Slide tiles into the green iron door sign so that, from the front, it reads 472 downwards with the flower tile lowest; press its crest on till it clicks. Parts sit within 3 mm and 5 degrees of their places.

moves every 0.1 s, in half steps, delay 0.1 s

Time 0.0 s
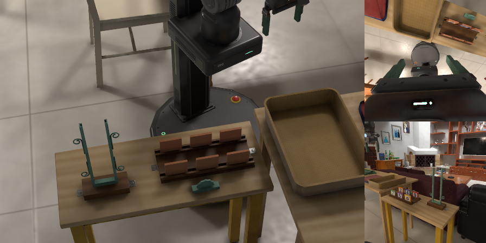C548 R564802608500600500415500447110e525724689

hold
B499495500
B496482500
B493467500
B491456500
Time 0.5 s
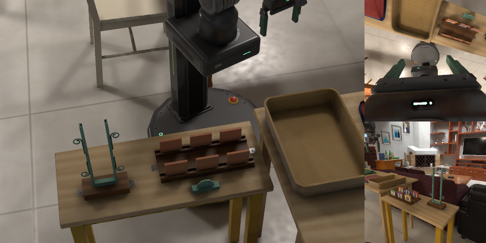C548 R560803607499600500415500447110e522724688

B491454500
B492459500
B494471500
R505500503
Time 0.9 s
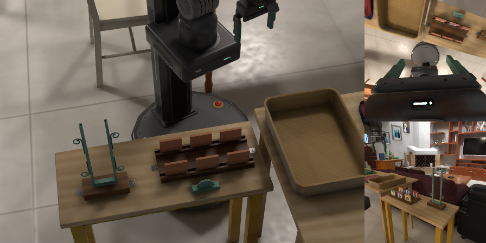C548 R541802599500600500415500447110e504724681

hold
hold
hold
hold
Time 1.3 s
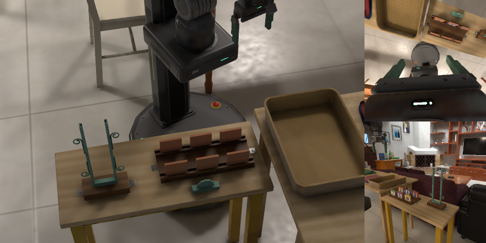C548 R541802599500600500415500447110e501724680

hold
hold
hold
R491506498500508500460
R482514494500516500460
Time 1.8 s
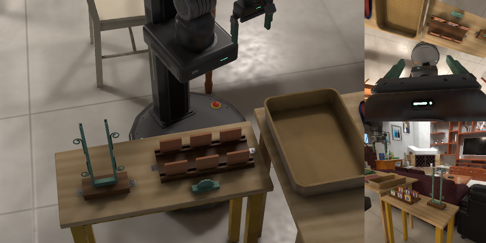C548 R540803599500600500415500448110e501724680

R473524488500524500460
R464530486500530500500
R460536485500534500460
R457536483500536500466
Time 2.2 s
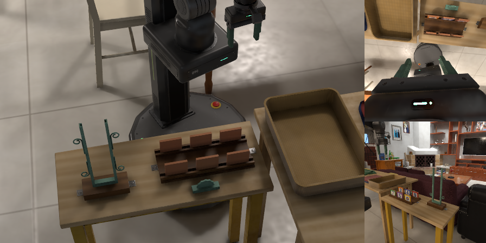C548 R534808596500600500406500466070e501724679

R457538483500538500500
R457536483498538500500
R457536483499536502500
R457536483500536502500
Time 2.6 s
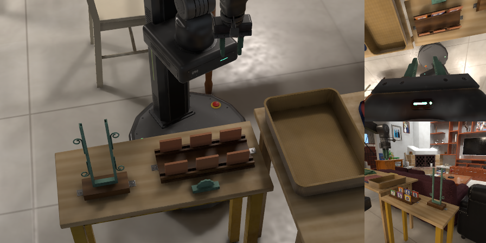C548 R524817593500600500400500493040e502724676

R457538483500538500500
R457536483498538500500
R457536483498536500500
R457538483500536500500
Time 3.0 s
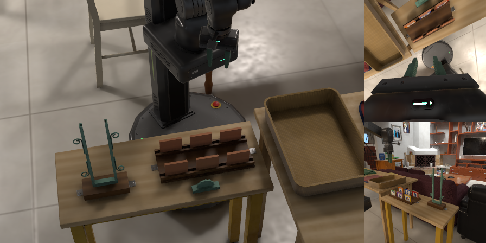C548 R515825589500600500402500522040e503725671

R457538483500538500500
R457538483500538500500
R457538483500536502500
R457542483499536502500
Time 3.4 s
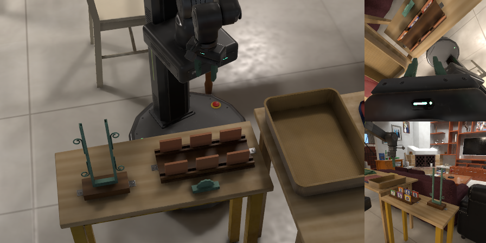C548 R505833585501600500412500548040e503726664

R457542483498538500500
R457544483500538500500
R457546483500538500500
R457548483498536500500
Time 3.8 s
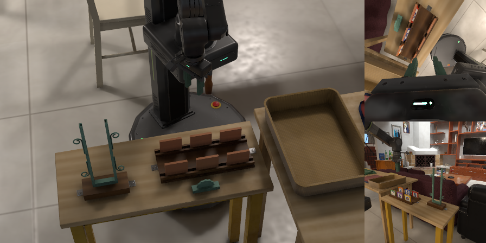C548 R496843581500600501430500571040e503728655

R458552485498536500500
R458556485500538502500
R457562483500538502500
R459568483498536500500
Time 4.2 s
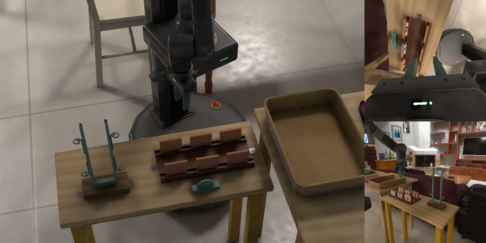C548 R486855577500600501453499588040e500732644

R461578484498534500500
R464584488500532500500
R473576492500524500500
R485562495498514500500
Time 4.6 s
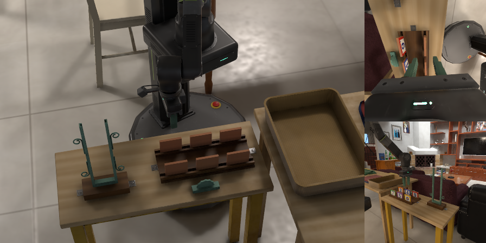C548 R478873573500600501476499597040e497739628

R494542499
R499526502
R500514502
hold
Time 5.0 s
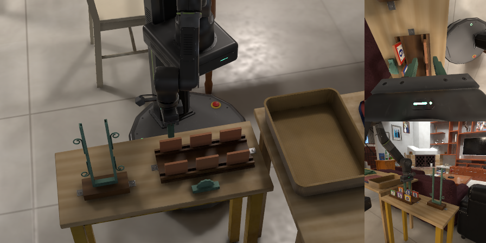C548 R477882573500600500480500598040e495745620

R502500501
hold
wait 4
R501496504
hold
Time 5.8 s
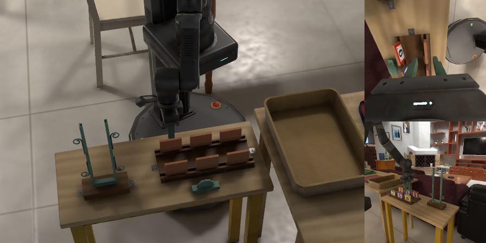C548 R477882573500600500480500598040e495745619

hold
hold
R501518504500502500484
R501538506
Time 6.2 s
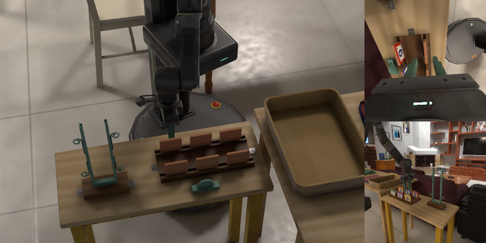C548 R477882573500600500480500598040e495745620

R501552504
R501556504
R501548504
R500532502
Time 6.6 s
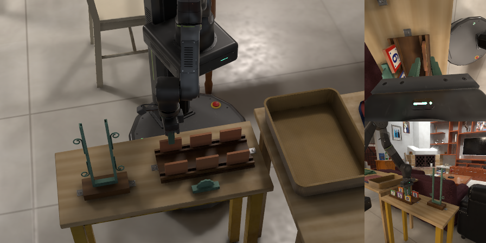C548 R477894574500600500481500598024e495751612

R500514502
hold
hold
R500498502500500500476
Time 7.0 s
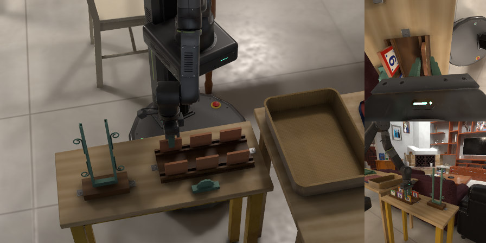C548 R477897574500600500481500598024e495754609

hold
hold
hold
hold
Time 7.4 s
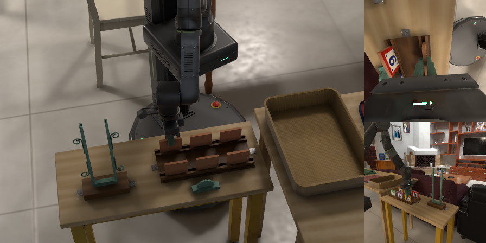C548 R477897574500600500481500598009e495754609

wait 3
R500478502
R500452502
R499426502
R496408499
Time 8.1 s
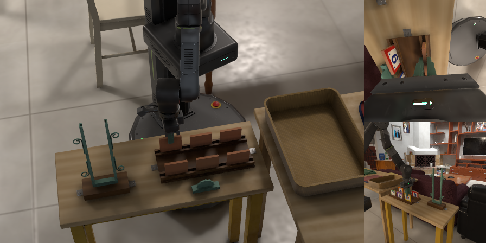C548 R477892574500600500481500598008e495751612

R490396494
R483392490
R474394484
R466398479
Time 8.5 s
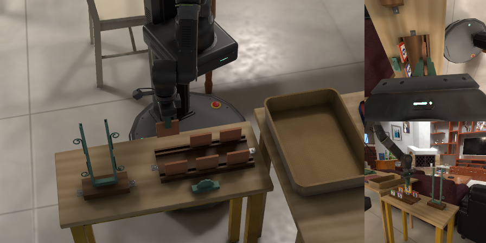C548 R475871572500600500480500598008e494740627

R461402474
R456402471
R454402470
R454404470
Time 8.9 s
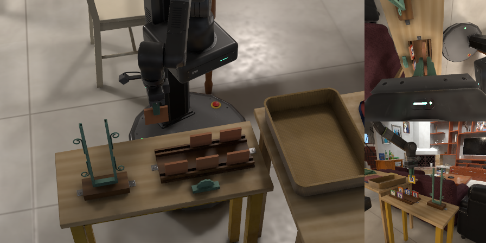C548 R466849566500600500481500598008e492735636

R456404469
R456406469
R451408466
R444414464
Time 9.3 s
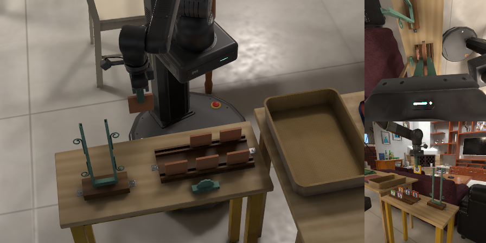C548 R456828559500600500481500598008e489735638

R437424457
R429438451
R422460446
R420482447
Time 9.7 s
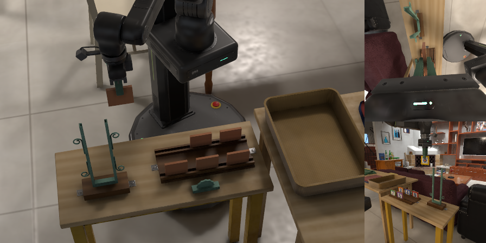C548 R442812549500600500480500598008e483739631

R432502454
R449512465
R469516481
R484516491
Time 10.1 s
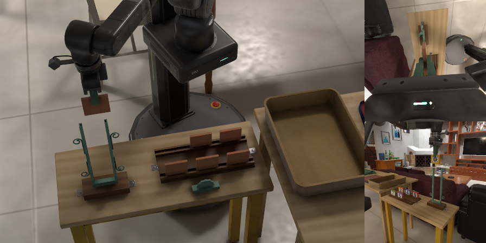C548 R427811539501600501481500598008e474749619

R496512499
R500508500
R500504502
R500502502
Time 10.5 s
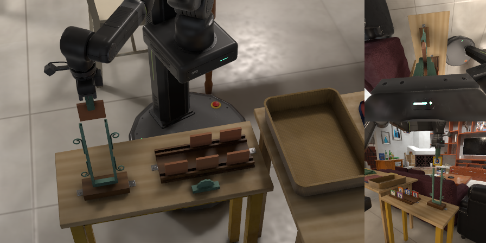C548 R424814537500600500481500598008e473751617

hold
hold
R501498504
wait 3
R500500502
R500504502
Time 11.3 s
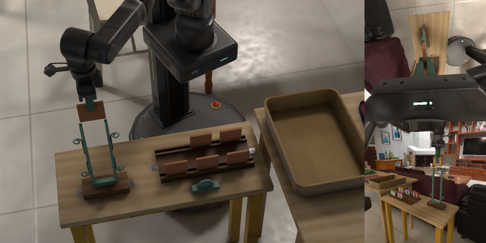C548 R424815537500600500481500598008e472751617

R500508502
R499508502
R499508502
R500508502
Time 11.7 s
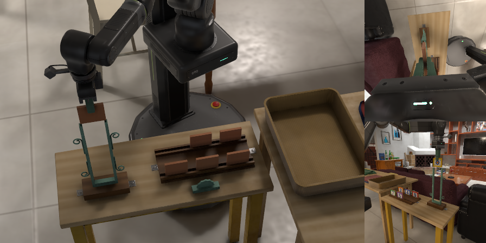C548 R424817537500600500481500598008e472752616

R500508502
R500508502
R501508504
R501506504
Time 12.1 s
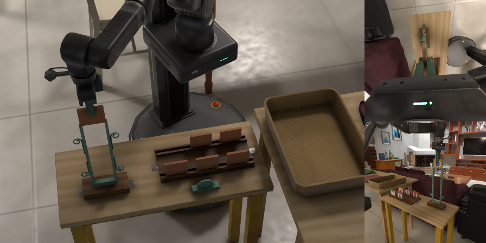C548 R424819537500600500481500598008e472752616

R501504504
hold
hold
hold
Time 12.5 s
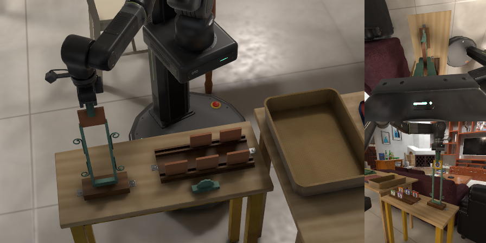C548 R424820537500600500480500598008e472752616

R500516502500500502506
R500536502
R502546501496500499500
R502544501489500496500
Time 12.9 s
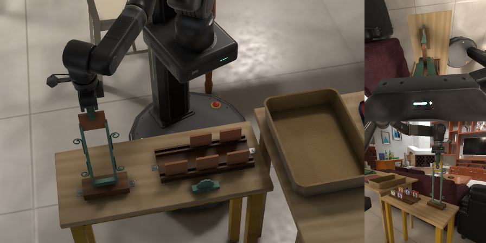C548 R424826537500600500480500598008e472753616

R502540500478500495500
R501534496468500495500
R503528495462500495506
R503526495461500493506
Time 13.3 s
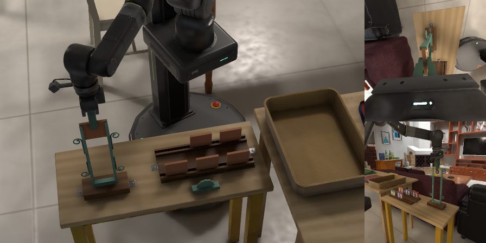C548 R424835537503598483480517597011e471749620

R503524495461500491506
R501524496459500491506
R501524498459500493506
R503524497459500493506
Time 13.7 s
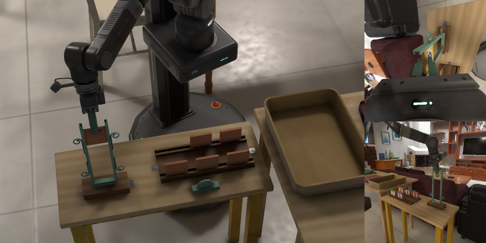C548 R424841536509590457482544588014e470745627

R503526497461500491506
R503530497461500491506
R501538498465500492506
R501548498470500495500
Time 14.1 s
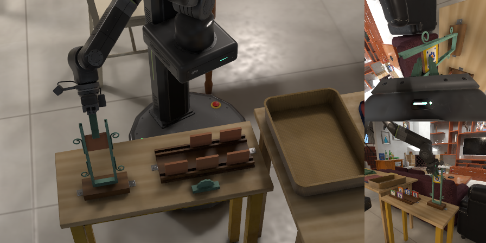C548 R424847536513574434485567573017e466744630

R502564500481500496506
R504578499
R503588497
R503588497
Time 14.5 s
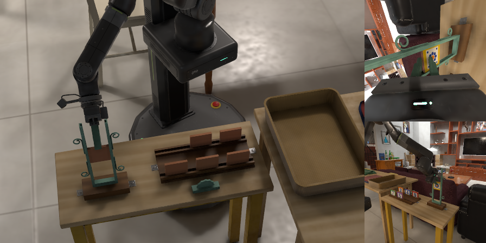C548 R424862536515566427487575565017e458750626

R503582497
R503576497
R503558497
R503538497
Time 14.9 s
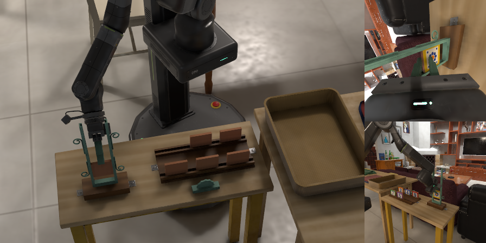C548 R424880537515566427487575565017e451760619

R503524497
R503520497500500500518
R501510498
hold
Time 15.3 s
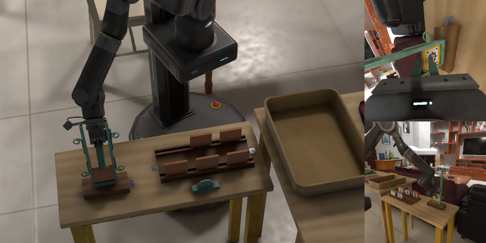C548 R424886537515567427487574565017e448765616

hold
hold
hold
hold
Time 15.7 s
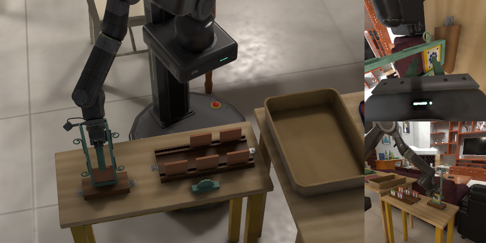C548 R424886536515566427487575565035e448765615

hold
R498492519506500501500
R494484538515500503500
R495476559524500507500
R504472571530500507500
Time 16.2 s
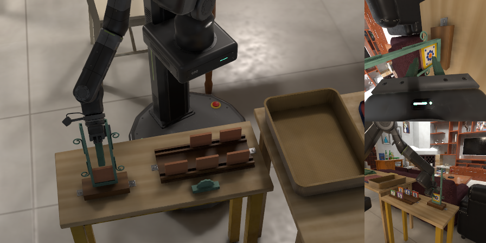C548 R423884541514572432486569571035e450762617

R534472568534500506500
R567474558535500508505
R592478544533500509500
R606482531528500506500
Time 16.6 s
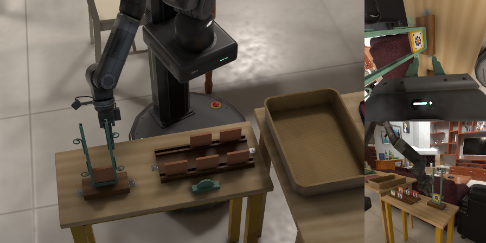C548 R433878555510587451483550585038e462751623

R609488520524500505500
R609490512519500504500
R612492507515500505500
R612494505515500503500
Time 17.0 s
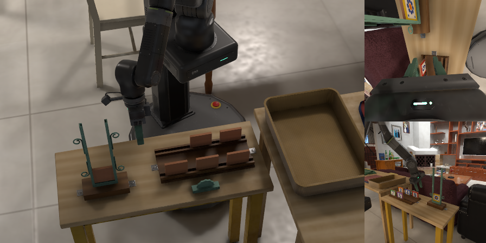C548 R456875558507594466482534592040e479744624

R612494505515500503500
R612494503515500503500
R612494503513500503500
R610494505513500501500
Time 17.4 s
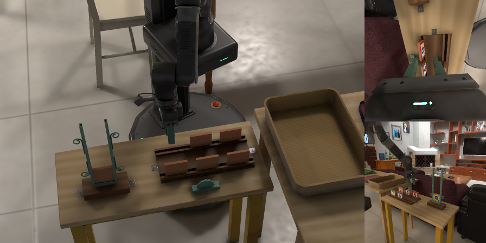C548 R481874559504597477481523595040e495742624

R610496505515500501500
R610498503515500503500
R612502503513500503500
R612504505513500501500
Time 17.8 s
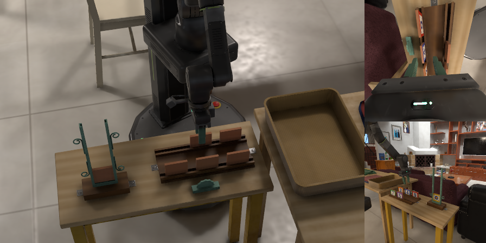C548 R505874559502599488480512597040e508743624

R606512504513500501500
R599522504513500501500
R579530502510500500500
R552534504506500501500
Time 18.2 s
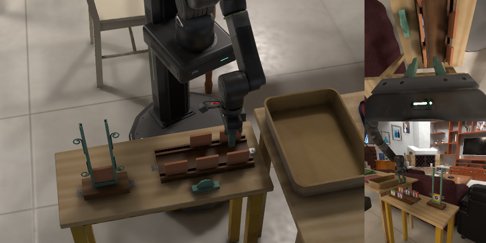C548 R527878559500600497480503598040e521747621

R527528502504500499500
R511520502
R502512501
R500506502
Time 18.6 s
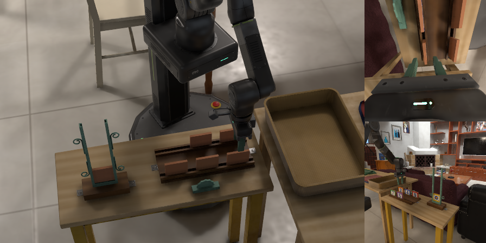C548 R533884559500600500481500598040e526752617

hold
hold
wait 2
R500514502500500500484
R500532502
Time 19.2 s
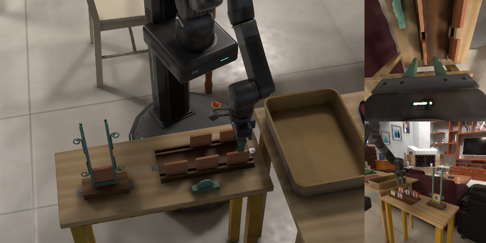C548 R533884559500600500480500598040e527753616

R500546500
R500550500
R499542502
R499526502
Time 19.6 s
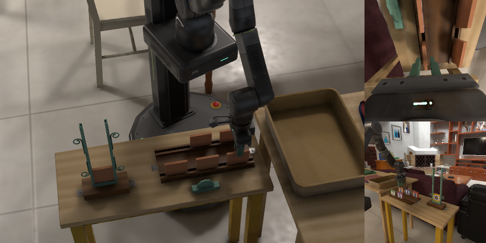C548 R533894559500600500480500598024e529758611

R500510502
R500502502
hold
R499500502500500500476
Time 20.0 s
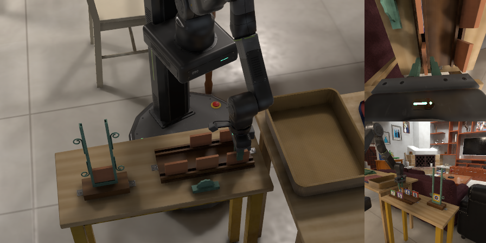C548 R533897559500600500480500598024e530760609

hold
R500498502
hold
hold
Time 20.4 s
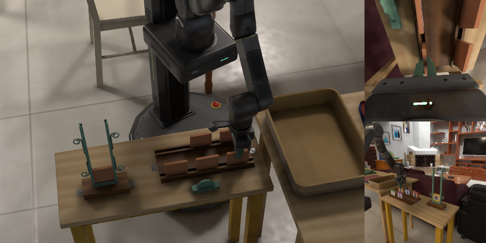C548 R533897559500600500481500598009e530761609

hold
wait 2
R500478500
R498454500
R497428503
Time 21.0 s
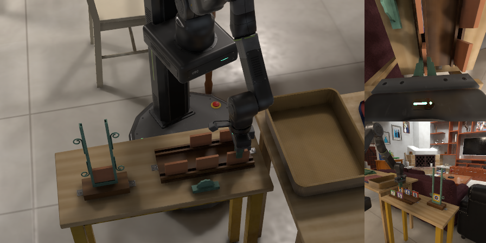C548 R533896559500600500480500598008e529760610

R492410502
R481400498
R464402494
R444410490
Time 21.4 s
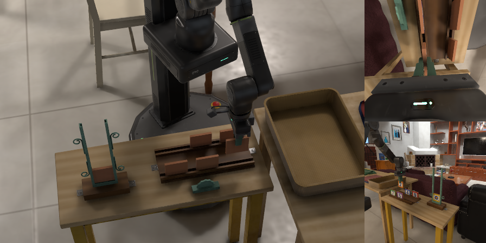C548 R531878559500600500480500598008e524749620

R431418487
R421428486
R416432483
R414434483
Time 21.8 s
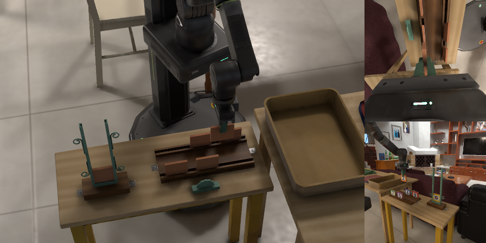C548 R516860556500600500480500598008e514741627

R416434485
R416436485
R414436485
R414434485
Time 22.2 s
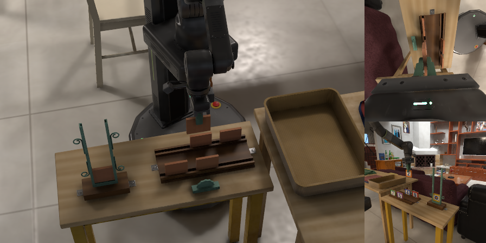C548 R498846552500600500480500598008e505738631

R416432485
R416434485
R414436485
R414436483
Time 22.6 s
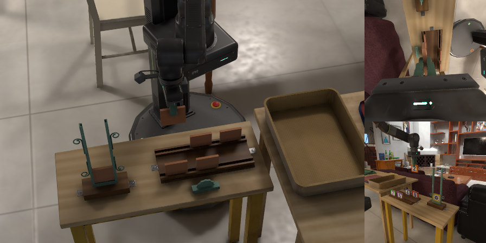C548 R479832549500600500481500598008e497737632

R414438483
R412440483
R410446484
R406454483
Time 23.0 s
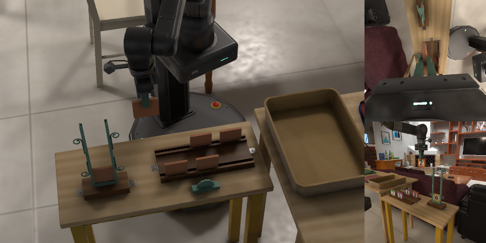C548 R460818544500600500480500598008e490739630

R401464482
R401478482
R406492483
R423504487
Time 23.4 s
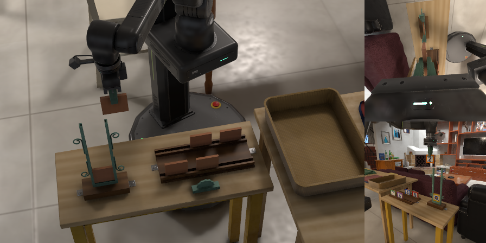C548 R438811540501600500480500598008e480745623

R443512493
R466514496
R484514500
R496512501
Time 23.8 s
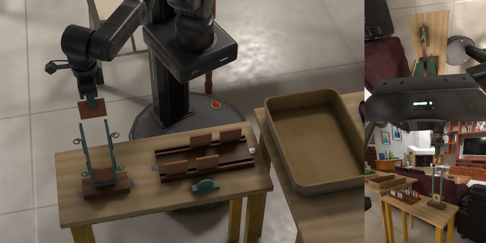C548 R425813538500600500481500598008e473751617

R500508502
R500504502
R500502502
hold
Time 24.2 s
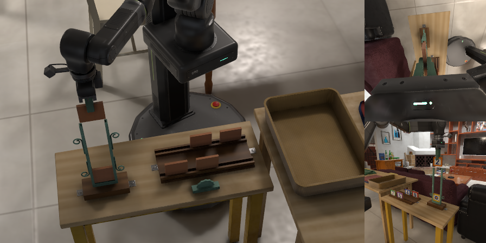C548 R424815537500600500480500598008e472752616

hold
hold
R501500504
R501504504
R501508504
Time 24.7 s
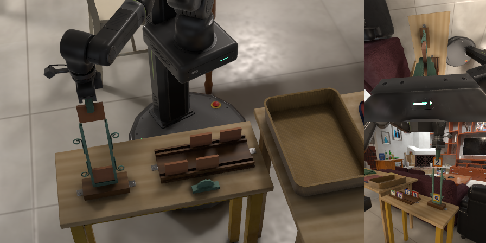C548 R424816537500600500480500598008e472752616

R500510502
R500508502
R500508502
R501508504
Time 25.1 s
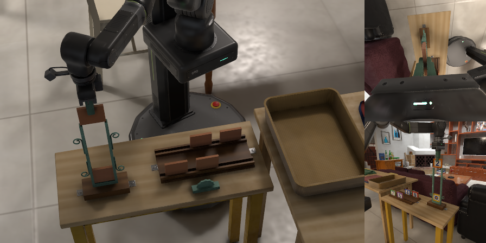C548 R424818537500600500480500598008e472752616

R501510504
R500506502
hold
hold
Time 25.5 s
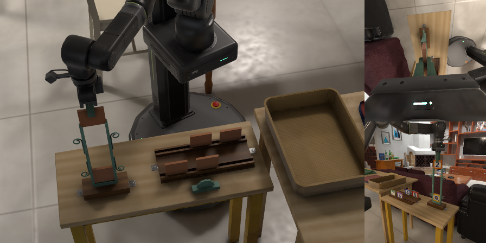C548 R424821537500600500480500598008e472752616

R503518503500500500506
R503538503
R502548501494500499500
R500544500487500499500
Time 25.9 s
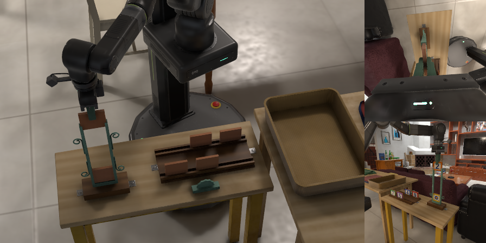C548 R424825537500600500480500598008e472753616

R501538498476500495500
R503534495468500493500
R503530495461500493506
R503526495459500493506
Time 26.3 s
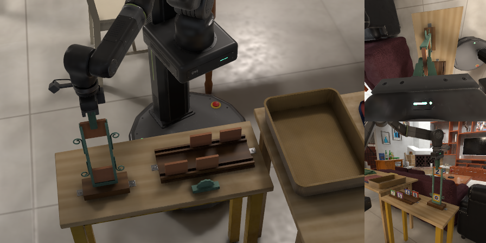C548 R424834537503599486480515597011e471749620

R503524495459500491506
R503524495459500491506
R503526495459500491506
R503526497457500492506
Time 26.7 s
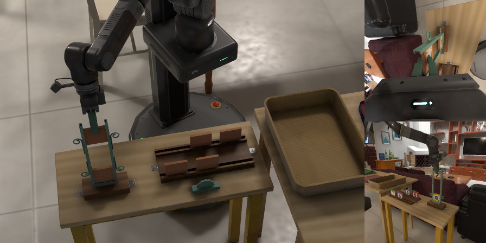C548 R424841536509591459482542589015e470745627

R501528498459500491506
R501532498461500493506
R501544498468500493506
R501556498476500495506
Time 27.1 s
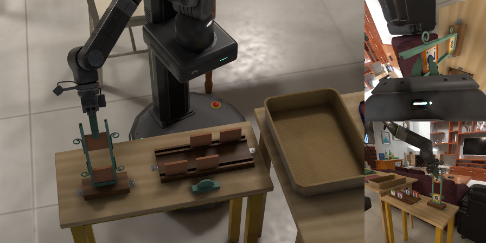C548 R424847536513575435485566573018e465745630

R503568497485500497500
R503574497493500497506
R503562497
R504542499
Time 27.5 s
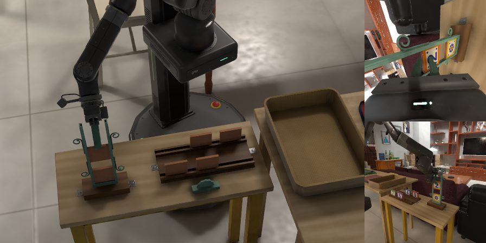C548 R424861536515567427487574566019e457751625

R504528499
R503522497498500500516
R501510498
R502502501
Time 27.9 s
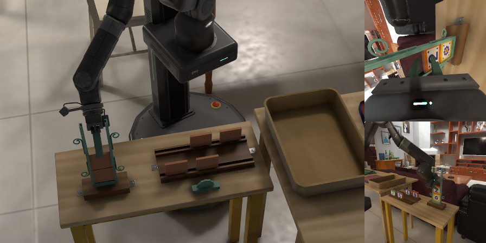C548 R424869536515566427487575565035e455755622

hold
hold
hold
R498492517507500503500
R495486538515500503500
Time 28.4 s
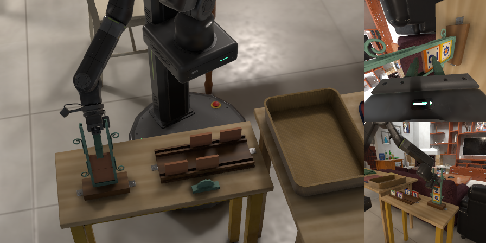C548 R424869536515566426487575565035e454755622

R495478559524500505500
R502478571530500507500
R532488568535500508500
R565500561536500506506
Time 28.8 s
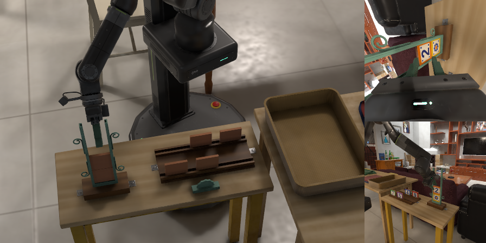C548 R424866547512578438485563576035e460748628

R590508551532500507500
R603512544528500506500
R608510539522500505500
R607508535519500504500
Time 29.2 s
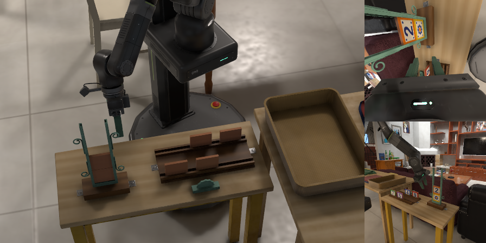C548 R441867559509590458482543589035e474742630

R607506535517500504500
R606504533515500503500
R608504532515500503500
R606504533515500503500
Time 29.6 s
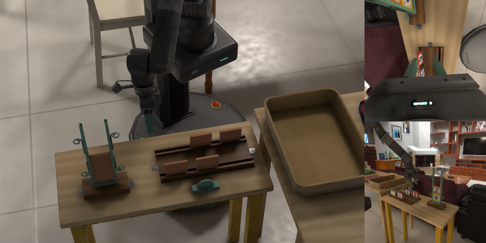C548 R464869566506595470481530593041e487738632

R606506533515500503500
R606506533515500503500
R607506535513500501500
R606508533513500501500
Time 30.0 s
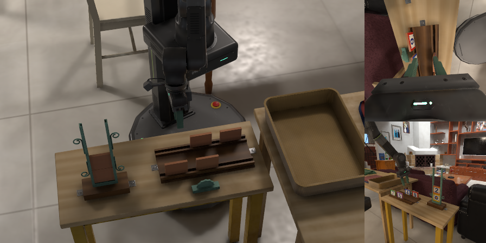C548 R487870572503598482481519596041e500736634

R606512533515500501500
R604516531515500503500
R599524530513500501500
R593532530513500501500
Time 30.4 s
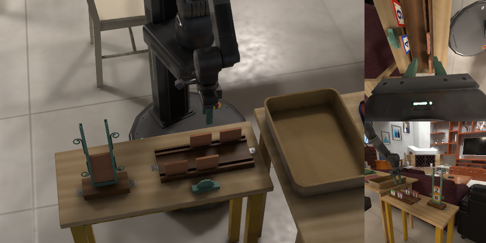C548 R510873579501600492480508598041e512737635

R573538522510500500500
R549540515508500500500
R523532509504500499500
R509520504
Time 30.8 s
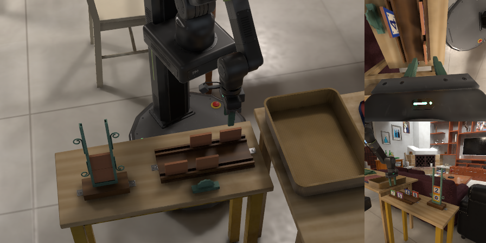C548 R527881584499600500480500598041e523742630

R500510502
R500506502
hold
hold
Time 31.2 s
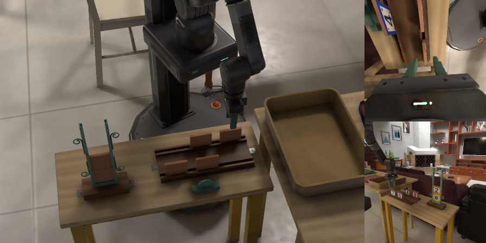C548 R528884584500600500480500598041e525744628

hold
hold
hold
R498500500
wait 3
R498514500500500500483
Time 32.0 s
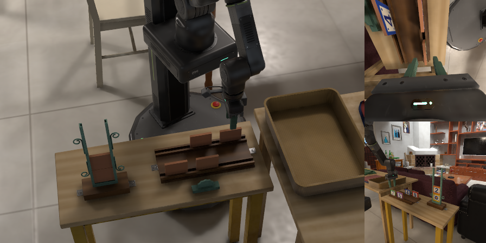C548 R528884584500600500480500598041e525744627

R498532500
R498548500
R498552500
R500542500
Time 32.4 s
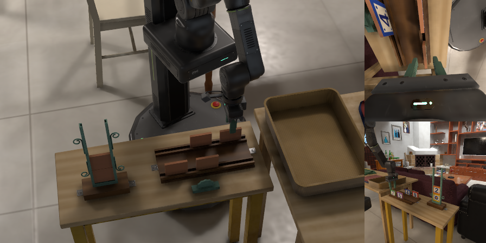C548 R527891584500600500480500598031e527748622

R500526502
R499510502
R499502502
hold
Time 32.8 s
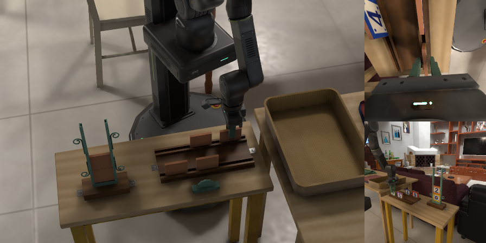C548 R527898584500600500480500598024e530753618

R500500502500500500476
hold
hold
hold
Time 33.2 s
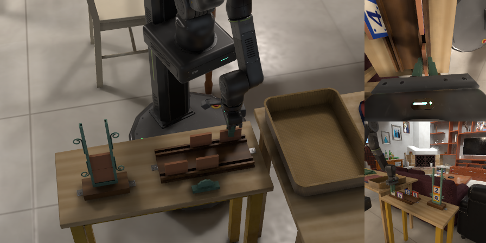C548 R527898584500600500480500598009e530753618

hold
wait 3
R500478500
R498454500
R496426501
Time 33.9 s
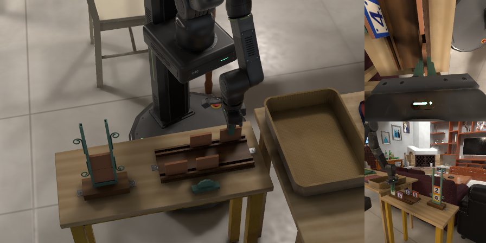C548 R527895583500600500480500598008e529752619

R492410500
R480400492
R466402485
R448410477
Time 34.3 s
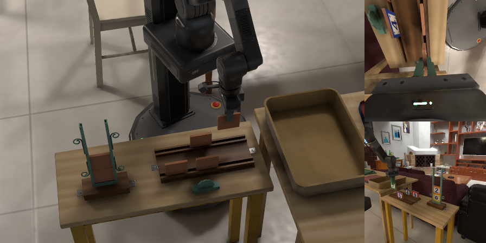C548 R524875582500600500480500598008e521740632

R432420471
R424430466
R420434465
R418436466
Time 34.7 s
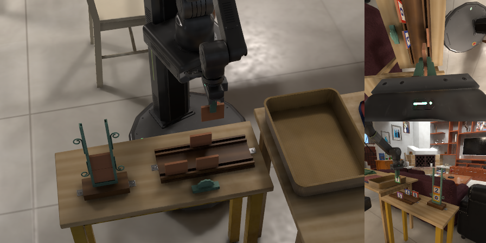C548 R509858576500600500480500598008e510734640

R420436465
R420436463
R420436463
R420436465
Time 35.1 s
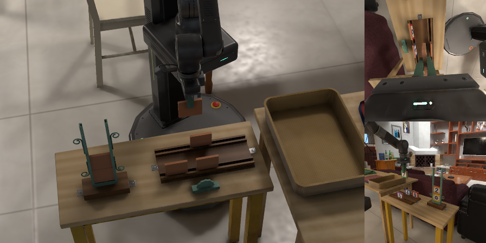C548 R491844568500600500480500598008e502732643

R420436465
R418436466
R418436466
R420436465
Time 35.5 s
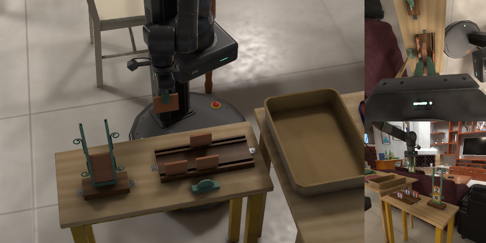C548 R473831560500600500480500598008e496733641

R420438465
R418442464
R415446462
R411454461
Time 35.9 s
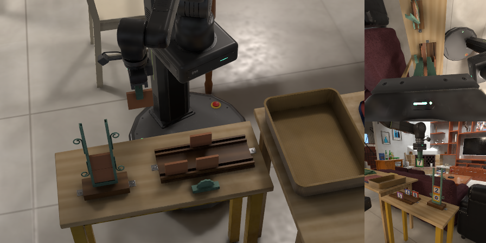C548 R455818551500600500480500598008e489736636

R409464460
R407478460
R411490461
R427502468
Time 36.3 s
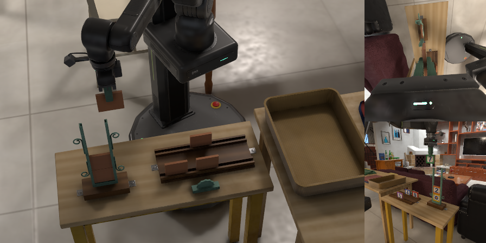C548 R435811542500600500480500598008e480743625

R446512478
R466516487
R484516493
R496512499
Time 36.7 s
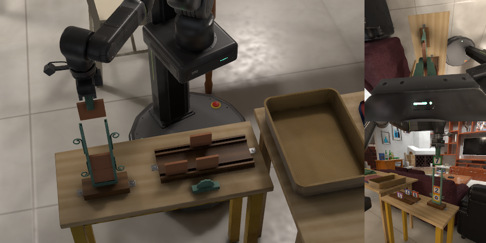C548 R424814537500600500480500598008e473751617

R499506502
R501504504
R501502504
hold
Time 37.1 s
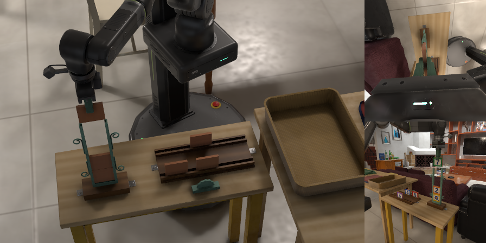C548 R424816537500600500480500598008e472752616

hold
hold
hold
R503498503
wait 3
R501500504
R501504504
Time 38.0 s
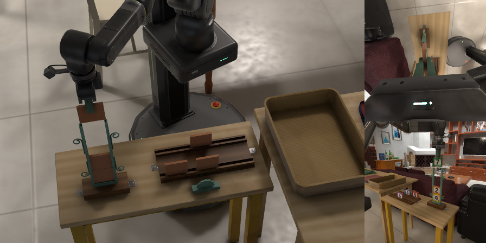C548 R424816537500600500480500598008e472752616

R500506502
R500508502
R500510502
R501508504
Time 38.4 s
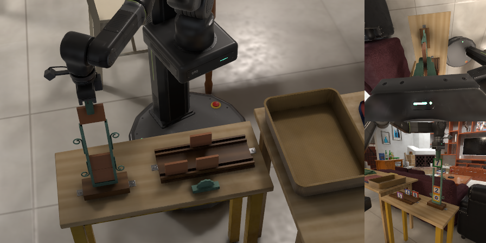C548 R424818537500600500480500598008e472752616

R501508504
R501508504
R502506501
hold
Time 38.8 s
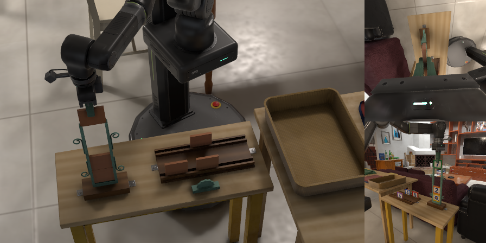C548 R424820537500600500480500598008e472752616

hold
hold
R501516504500500500506
R501536504
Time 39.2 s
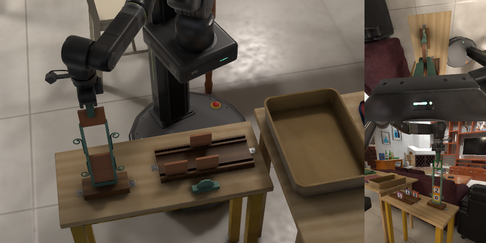C548 R424821537500600500480500598008e472752616

R500546502496500499500
R502544500489500498500
R502538500480500494500
R503532495470500493500
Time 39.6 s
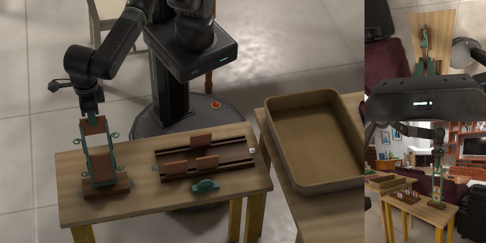C548 R424831537501600495480505598009e472752616

R503528495463500492506
R503526495461500493506
R503524495461500493506
R503524495461500493506
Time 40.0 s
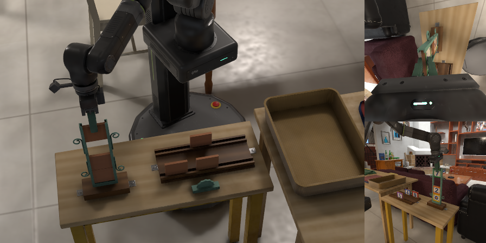C548 R424838536506595471481530593013e471747623

R503524495461500493506
R503524497461500491506
R503524497461500491506
R503526497461500493506
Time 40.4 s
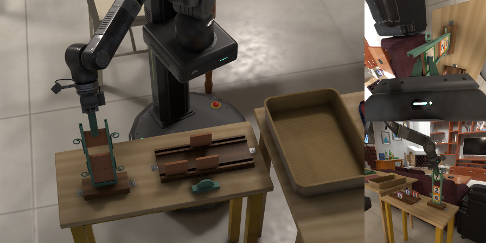C548 R424843536511584446484555582017e468744629

R503526497466500494506
R503526497470500495506
R501522498478500495506
R501516498487500497500
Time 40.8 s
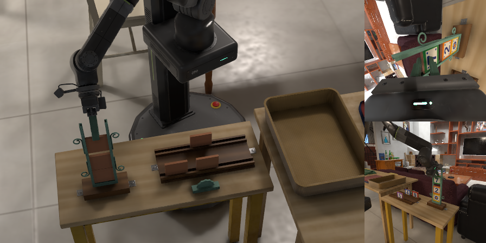C548 R424849536514569429486572568019e463745630

R503514497
R505516497498500499516
R503512497
hold
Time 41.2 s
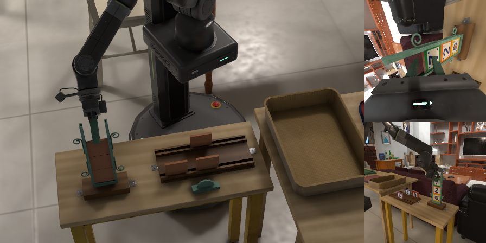C548 R424853536515567427487575565035e461747629

hold
hold
hold
R500492516507498503500
R496486536513498503500
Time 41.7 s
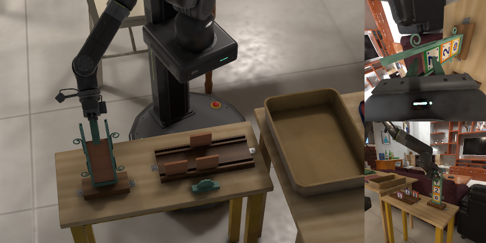C548 R424853536515566427487575565035e460747629

R495480557522500505500
R499482568528502506500
R528496565532500507500
R556514557532500507505
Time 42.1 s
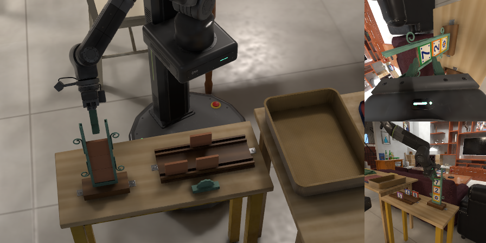C548 R423850547513577437485564575035e465742634

R580526543530500507500
R594532532528500508500
R601534520526500506500
R603530511524500505500
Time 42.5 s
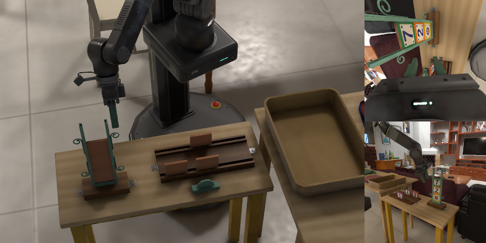C548 R438855556508590457482544588040e476738636

R601526503521500503500
R602524499519500504500
R602524497517500504500
R602522497517500502500
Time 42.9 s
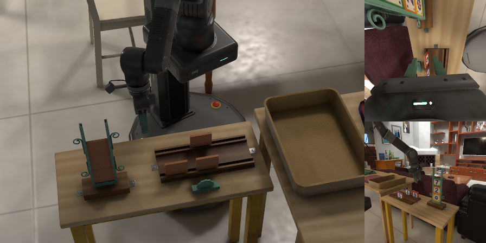C548 R461861557505596472481529594040e487738632

R602524497517500502500
R602526497517500504500
R600530497517500504500
R598534498517500502500
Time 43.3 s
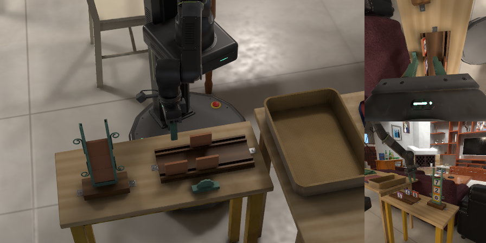C548 R483867556502599485481515597040e498741626

R590542498515500503500
R580548498513500501500
R557550499510500500500
R533544501506500501500
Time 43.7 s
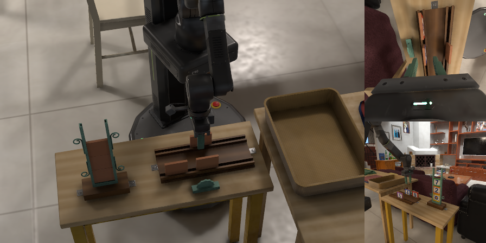C548 R503876555500600497481503598040e509748617

R515530503
R504518501
R500508502
R500504502
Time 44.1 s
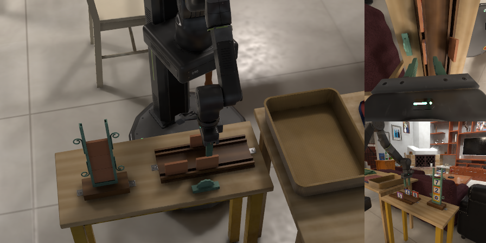C548 R507884554499600500481500598040e513752612

hold
R500500502
hold
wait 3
R500514502500500500484
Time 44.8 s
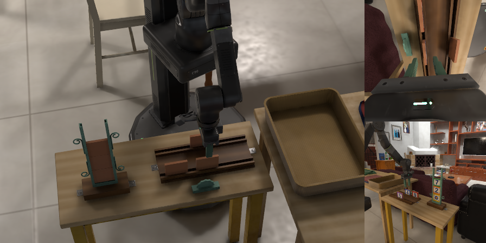C548 R507884554500600500481500598040e513753612

R500532502
R502546500
R502548500
R500540502
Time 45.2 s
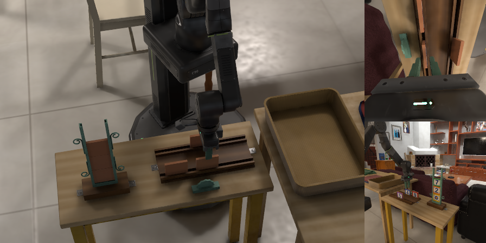C548 R507891554500600500481500598024e513757608

R499526504
R499512502
hold
hold
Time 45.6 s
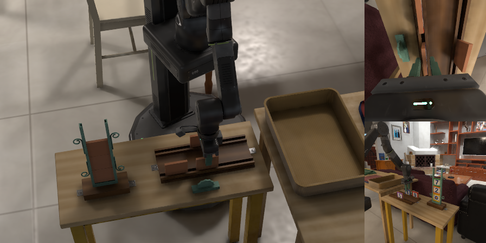C548 R507897554500600500481500598024e514761604

R500498502500500500476
hold
hold
hold
hold
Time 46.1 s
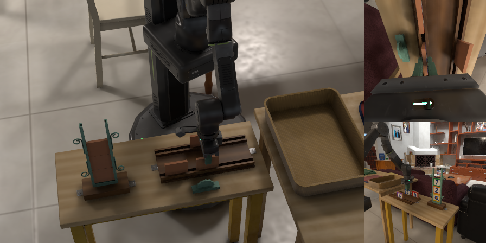C548 R507897554500600500481500598008e514761604

hold
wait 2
R500476502
R500452502
R499426502
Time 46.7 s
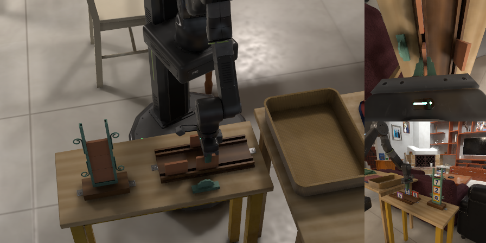C548 R507894554500600500481500598008e514760605

R494408501
R483396498
R468396495
R453402492
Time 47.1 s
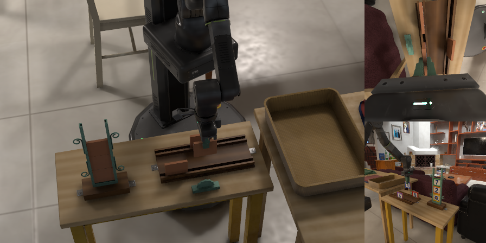C548 R504874554500600500480500598008e511749616

R442408489
R434414489
R427416486
R425418487
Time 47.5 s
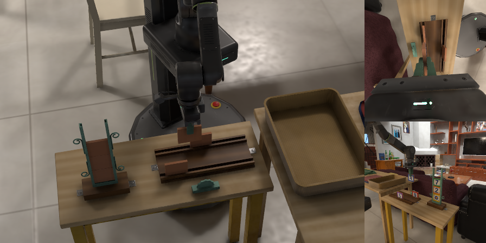C548 R491855551500600500481500598008e503742625

R425418487
R427418488
R427418486
R425418487
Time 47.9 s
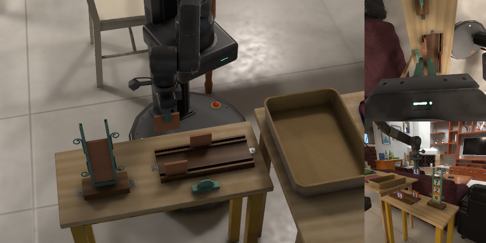C548 R475837548500600500481500598008e496739629

R425420487
R423424487
R419430486
R412438483
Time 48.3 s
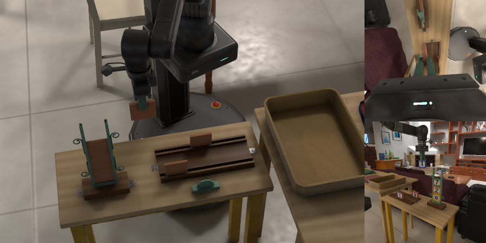C548 R458820544500600500480500598008e490739629

R405450481
R401470482
R401486482
R416500485
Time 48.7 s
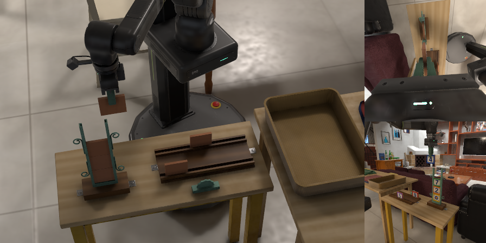C548 R437811540500600500481500598008e481745623

R438510490
R464516496
R481516498
R494512501
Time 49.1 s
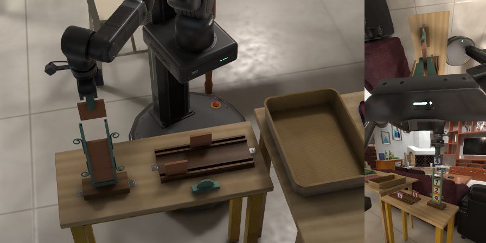C548 R425814537500600500481500598008e473751617

R499508502
R500504502
R500502502
hold
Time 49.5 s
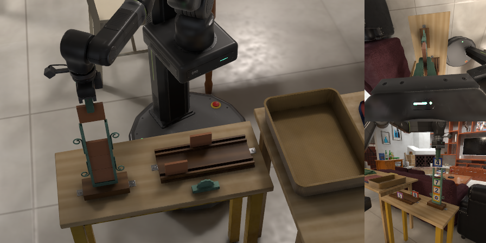C548 R424816537500600500481500598008e472752616

hold
hold
R501500504
R501504504
R500506502
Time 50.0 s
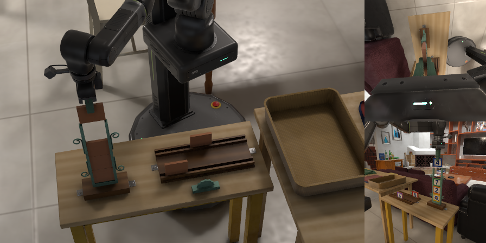C548 R424817537500600500481500598008e472752617

R502508501
R503508503
R501508504
R500508502
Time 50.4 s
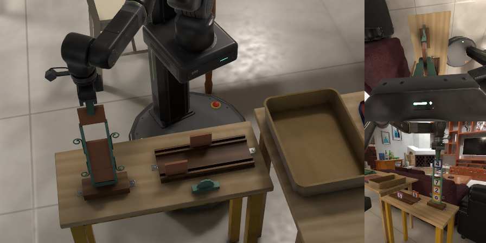C548 R424819537500600500481500598008e472752616

R500508502
hold
R501500504
hold
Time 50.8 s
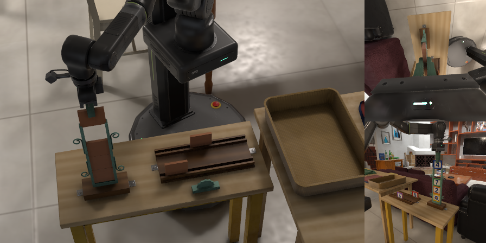C548 R424821537500600500481500598008e472752616

hold
hold
R500516502500500500506
R500536502
R501554504
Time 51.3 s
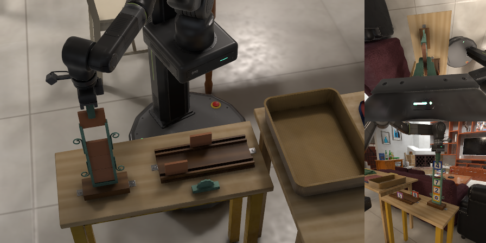C548 R424823537500600500481500598008e472752616

R501558504
R501550504
R501538504
R501526504
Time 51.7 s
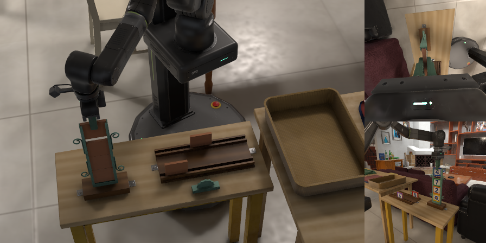C548 R424835537500600500480500598009e471754614

R501518504500500500520
hold
hold
hold
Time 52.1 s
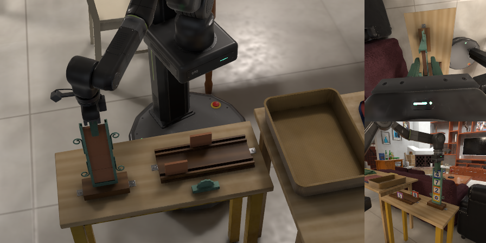C548 R424839537500600500480500598029e471755614

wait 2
R500478502
R502454501
R507428503
R517418504500500500507
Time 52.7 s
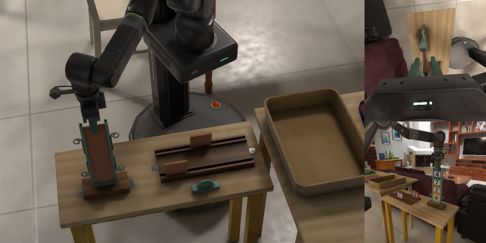C548 R424834537500600500480500598029e472754614

R552438502
R587472502
R603506503
R603528503
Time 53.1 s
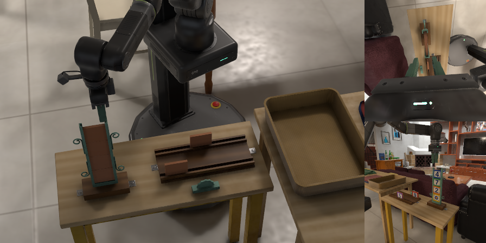C548 R435822537500600500480500598036e478749618

R599546502
R593554501
R589560502
R587564504
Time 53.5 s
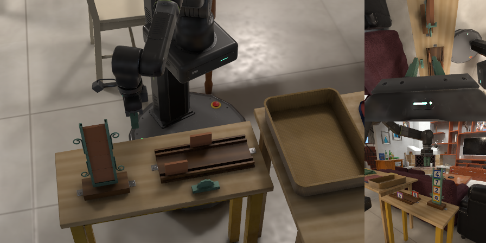C548 R456831537500600500480499598036e487746620

R587566504
R587566502
R584568501
R581570504500498498500
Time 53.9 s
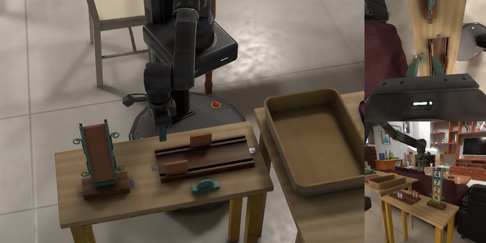C548 R475846537500600500480500598036e495747618

R577574505
R573578504
R568582501
R560588502498500500500
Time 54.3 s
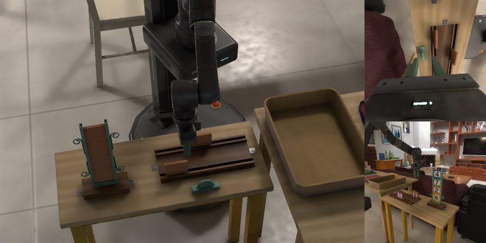C548 R492863537500600501480499598036e503751612

R550592503
R538592504
R523580503
R515564503
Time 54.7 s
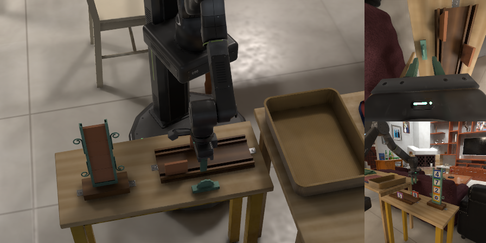C548 R503883537500600500480500598036e510760604

R507542503
R502524501
R500512502
R500506502
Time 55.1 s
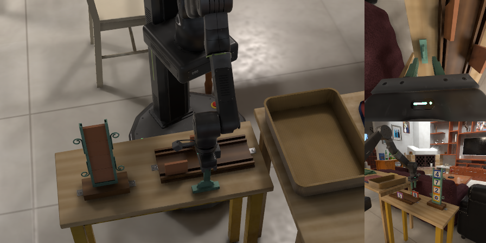C548 R505894537500600500480500598036e512766599

hold
hold
hold
R502512500500500500486
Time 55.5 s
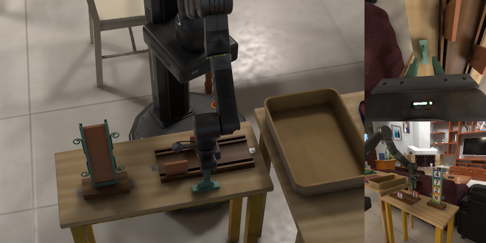C548 R505895537500600500480500598036e512767599

R503528497
R503540497
R502542500
R500534502
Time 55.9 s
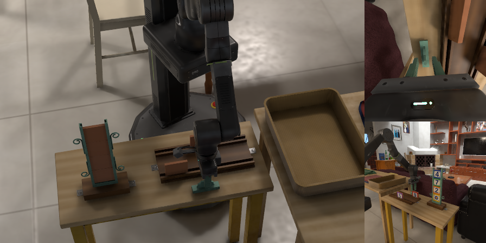C548 R506901536500600500480500598036e513771596

R501522504
R500510502
hold
hold
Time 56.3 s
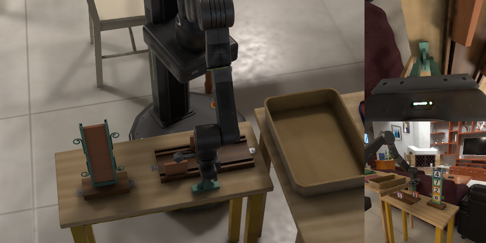C548 R506906536500600500480500598022e513774594

R501498504500500500478
hold
hold
R500498502
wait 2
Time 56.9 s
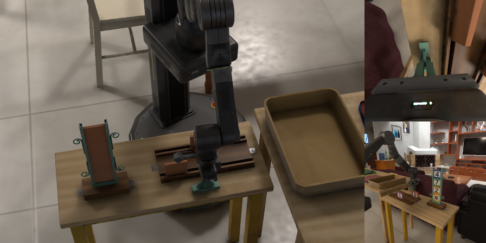C548 R506906536500600500480500598006e513775594

R500478502
R499456502
R494432501
R486414501
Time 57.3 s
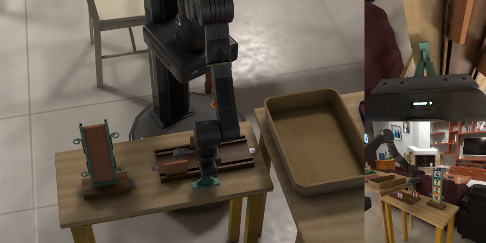C548 R505900536500600500480500598006e513772595

R473404498
R460402497
R452406495
R446408496
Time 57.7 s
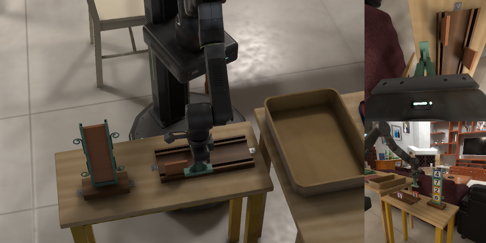C548 R498880535500600500480500598006e508761604

R444410497
R444410497
R444410497
R445408494
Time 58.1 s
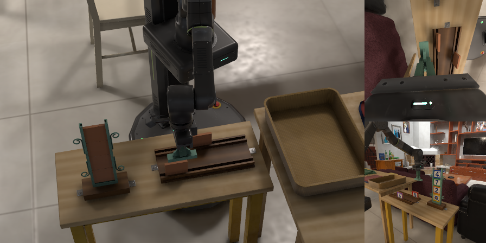C548 R486860534500600500479500598006e501753611

R445410494
R444410497
R444410497
R444410497
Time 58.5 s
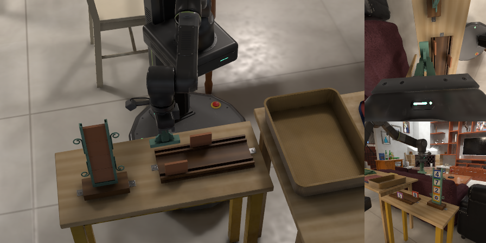C548 R474841533500600500479500598006e495748616

R442412497
R438416500500502500500
R425430503
R414444508
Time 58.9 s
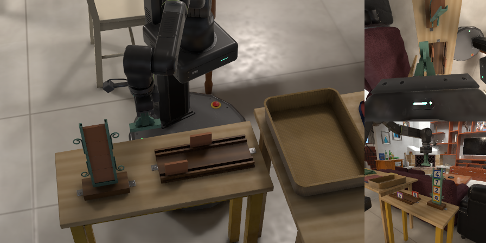C548 R460823532500600500480500598006e490746619

R404466512
R401482517
R402494519
R410500519
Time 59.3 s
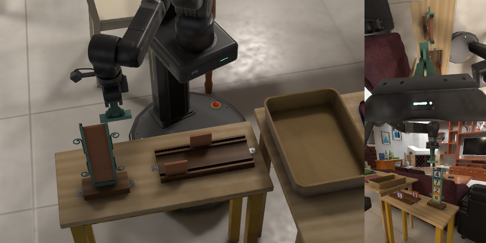C548 R439817535501600500480500598006e481748618

R430508516
R451514511
R473518506
R489516505
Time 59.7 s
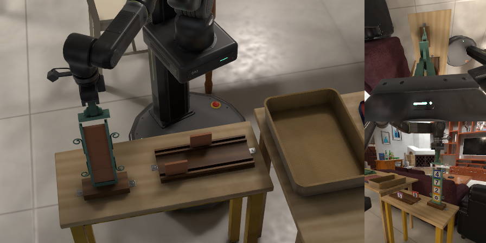C548 R425819537500600500480500598006e473752616

R499510504
R501506504
R500504502
R500502502
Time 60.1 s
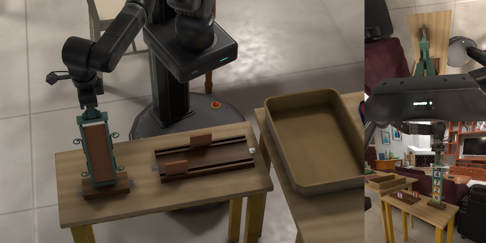C548 R424822537500600500480500598006e472752616

hold
hold
hold
R501500504
R500504502
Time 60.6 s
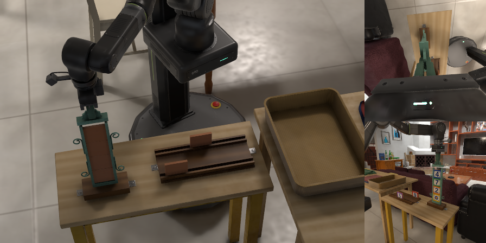C548 R424823537500600500480500598006e472752616

R500508502
R500508502
R501508504
R501508504
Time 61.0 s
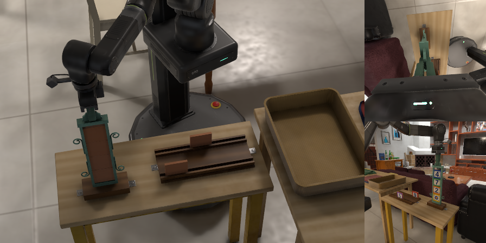C548 R424825537500600500480500598006e472753616

R500508502
R500510502
R501510504
R501508504
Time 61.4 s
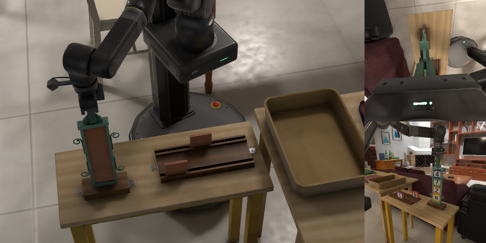C548 R424827537500600500480500598006e472753615

R501506504
hold
hold
R499500504
R499494504
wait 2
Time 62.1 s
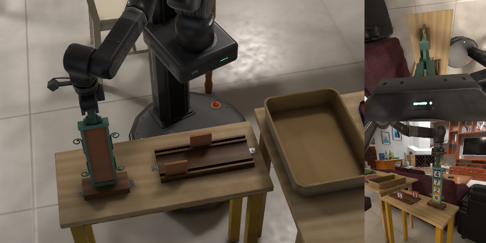C548 R424828537500600500480500598006e472753615

R501496504
hold
hold
hold
R501498504500500500534
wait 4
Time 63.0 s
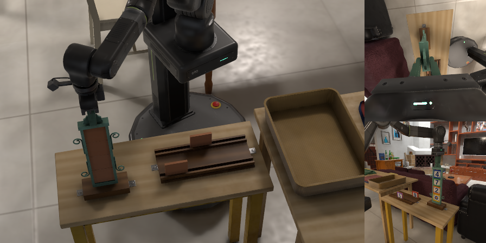C548 R424828537500600500480500598033e472753615

R500498502
R500492502
R500474502
R500454502
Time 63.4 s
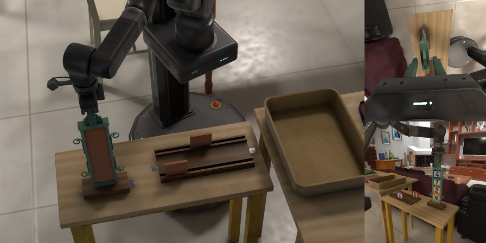C548 R424827537500600500480500598040e472753615

R501434504
R501426504
R501428504
R500440502
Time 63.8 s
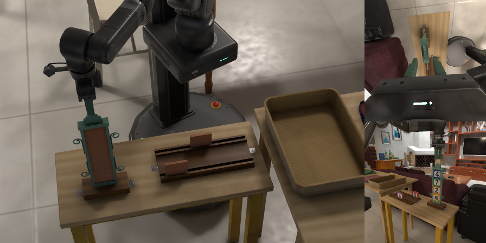C548 R424813537500600500480500598040e472752617

R500456502
R500474502
R501488504
hold
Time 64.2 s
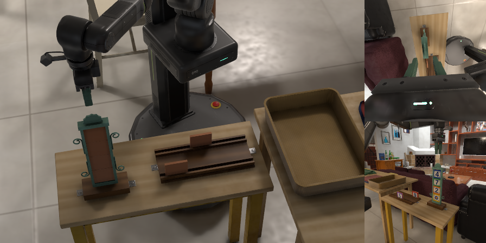C548 R424805537500600500480500598040e472752616

hold
hold
hold
hold
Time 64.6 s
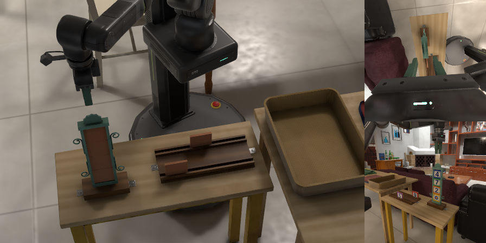C548 R424805537500600500480500598040e472752616

hold
hold
hold
hold
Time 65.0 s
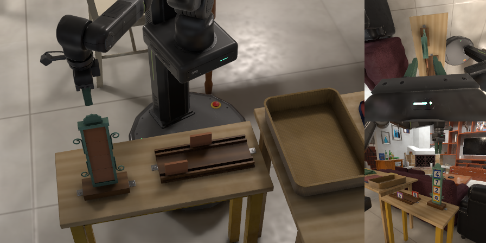C548 R424805537500600500480500598040e472752616

done
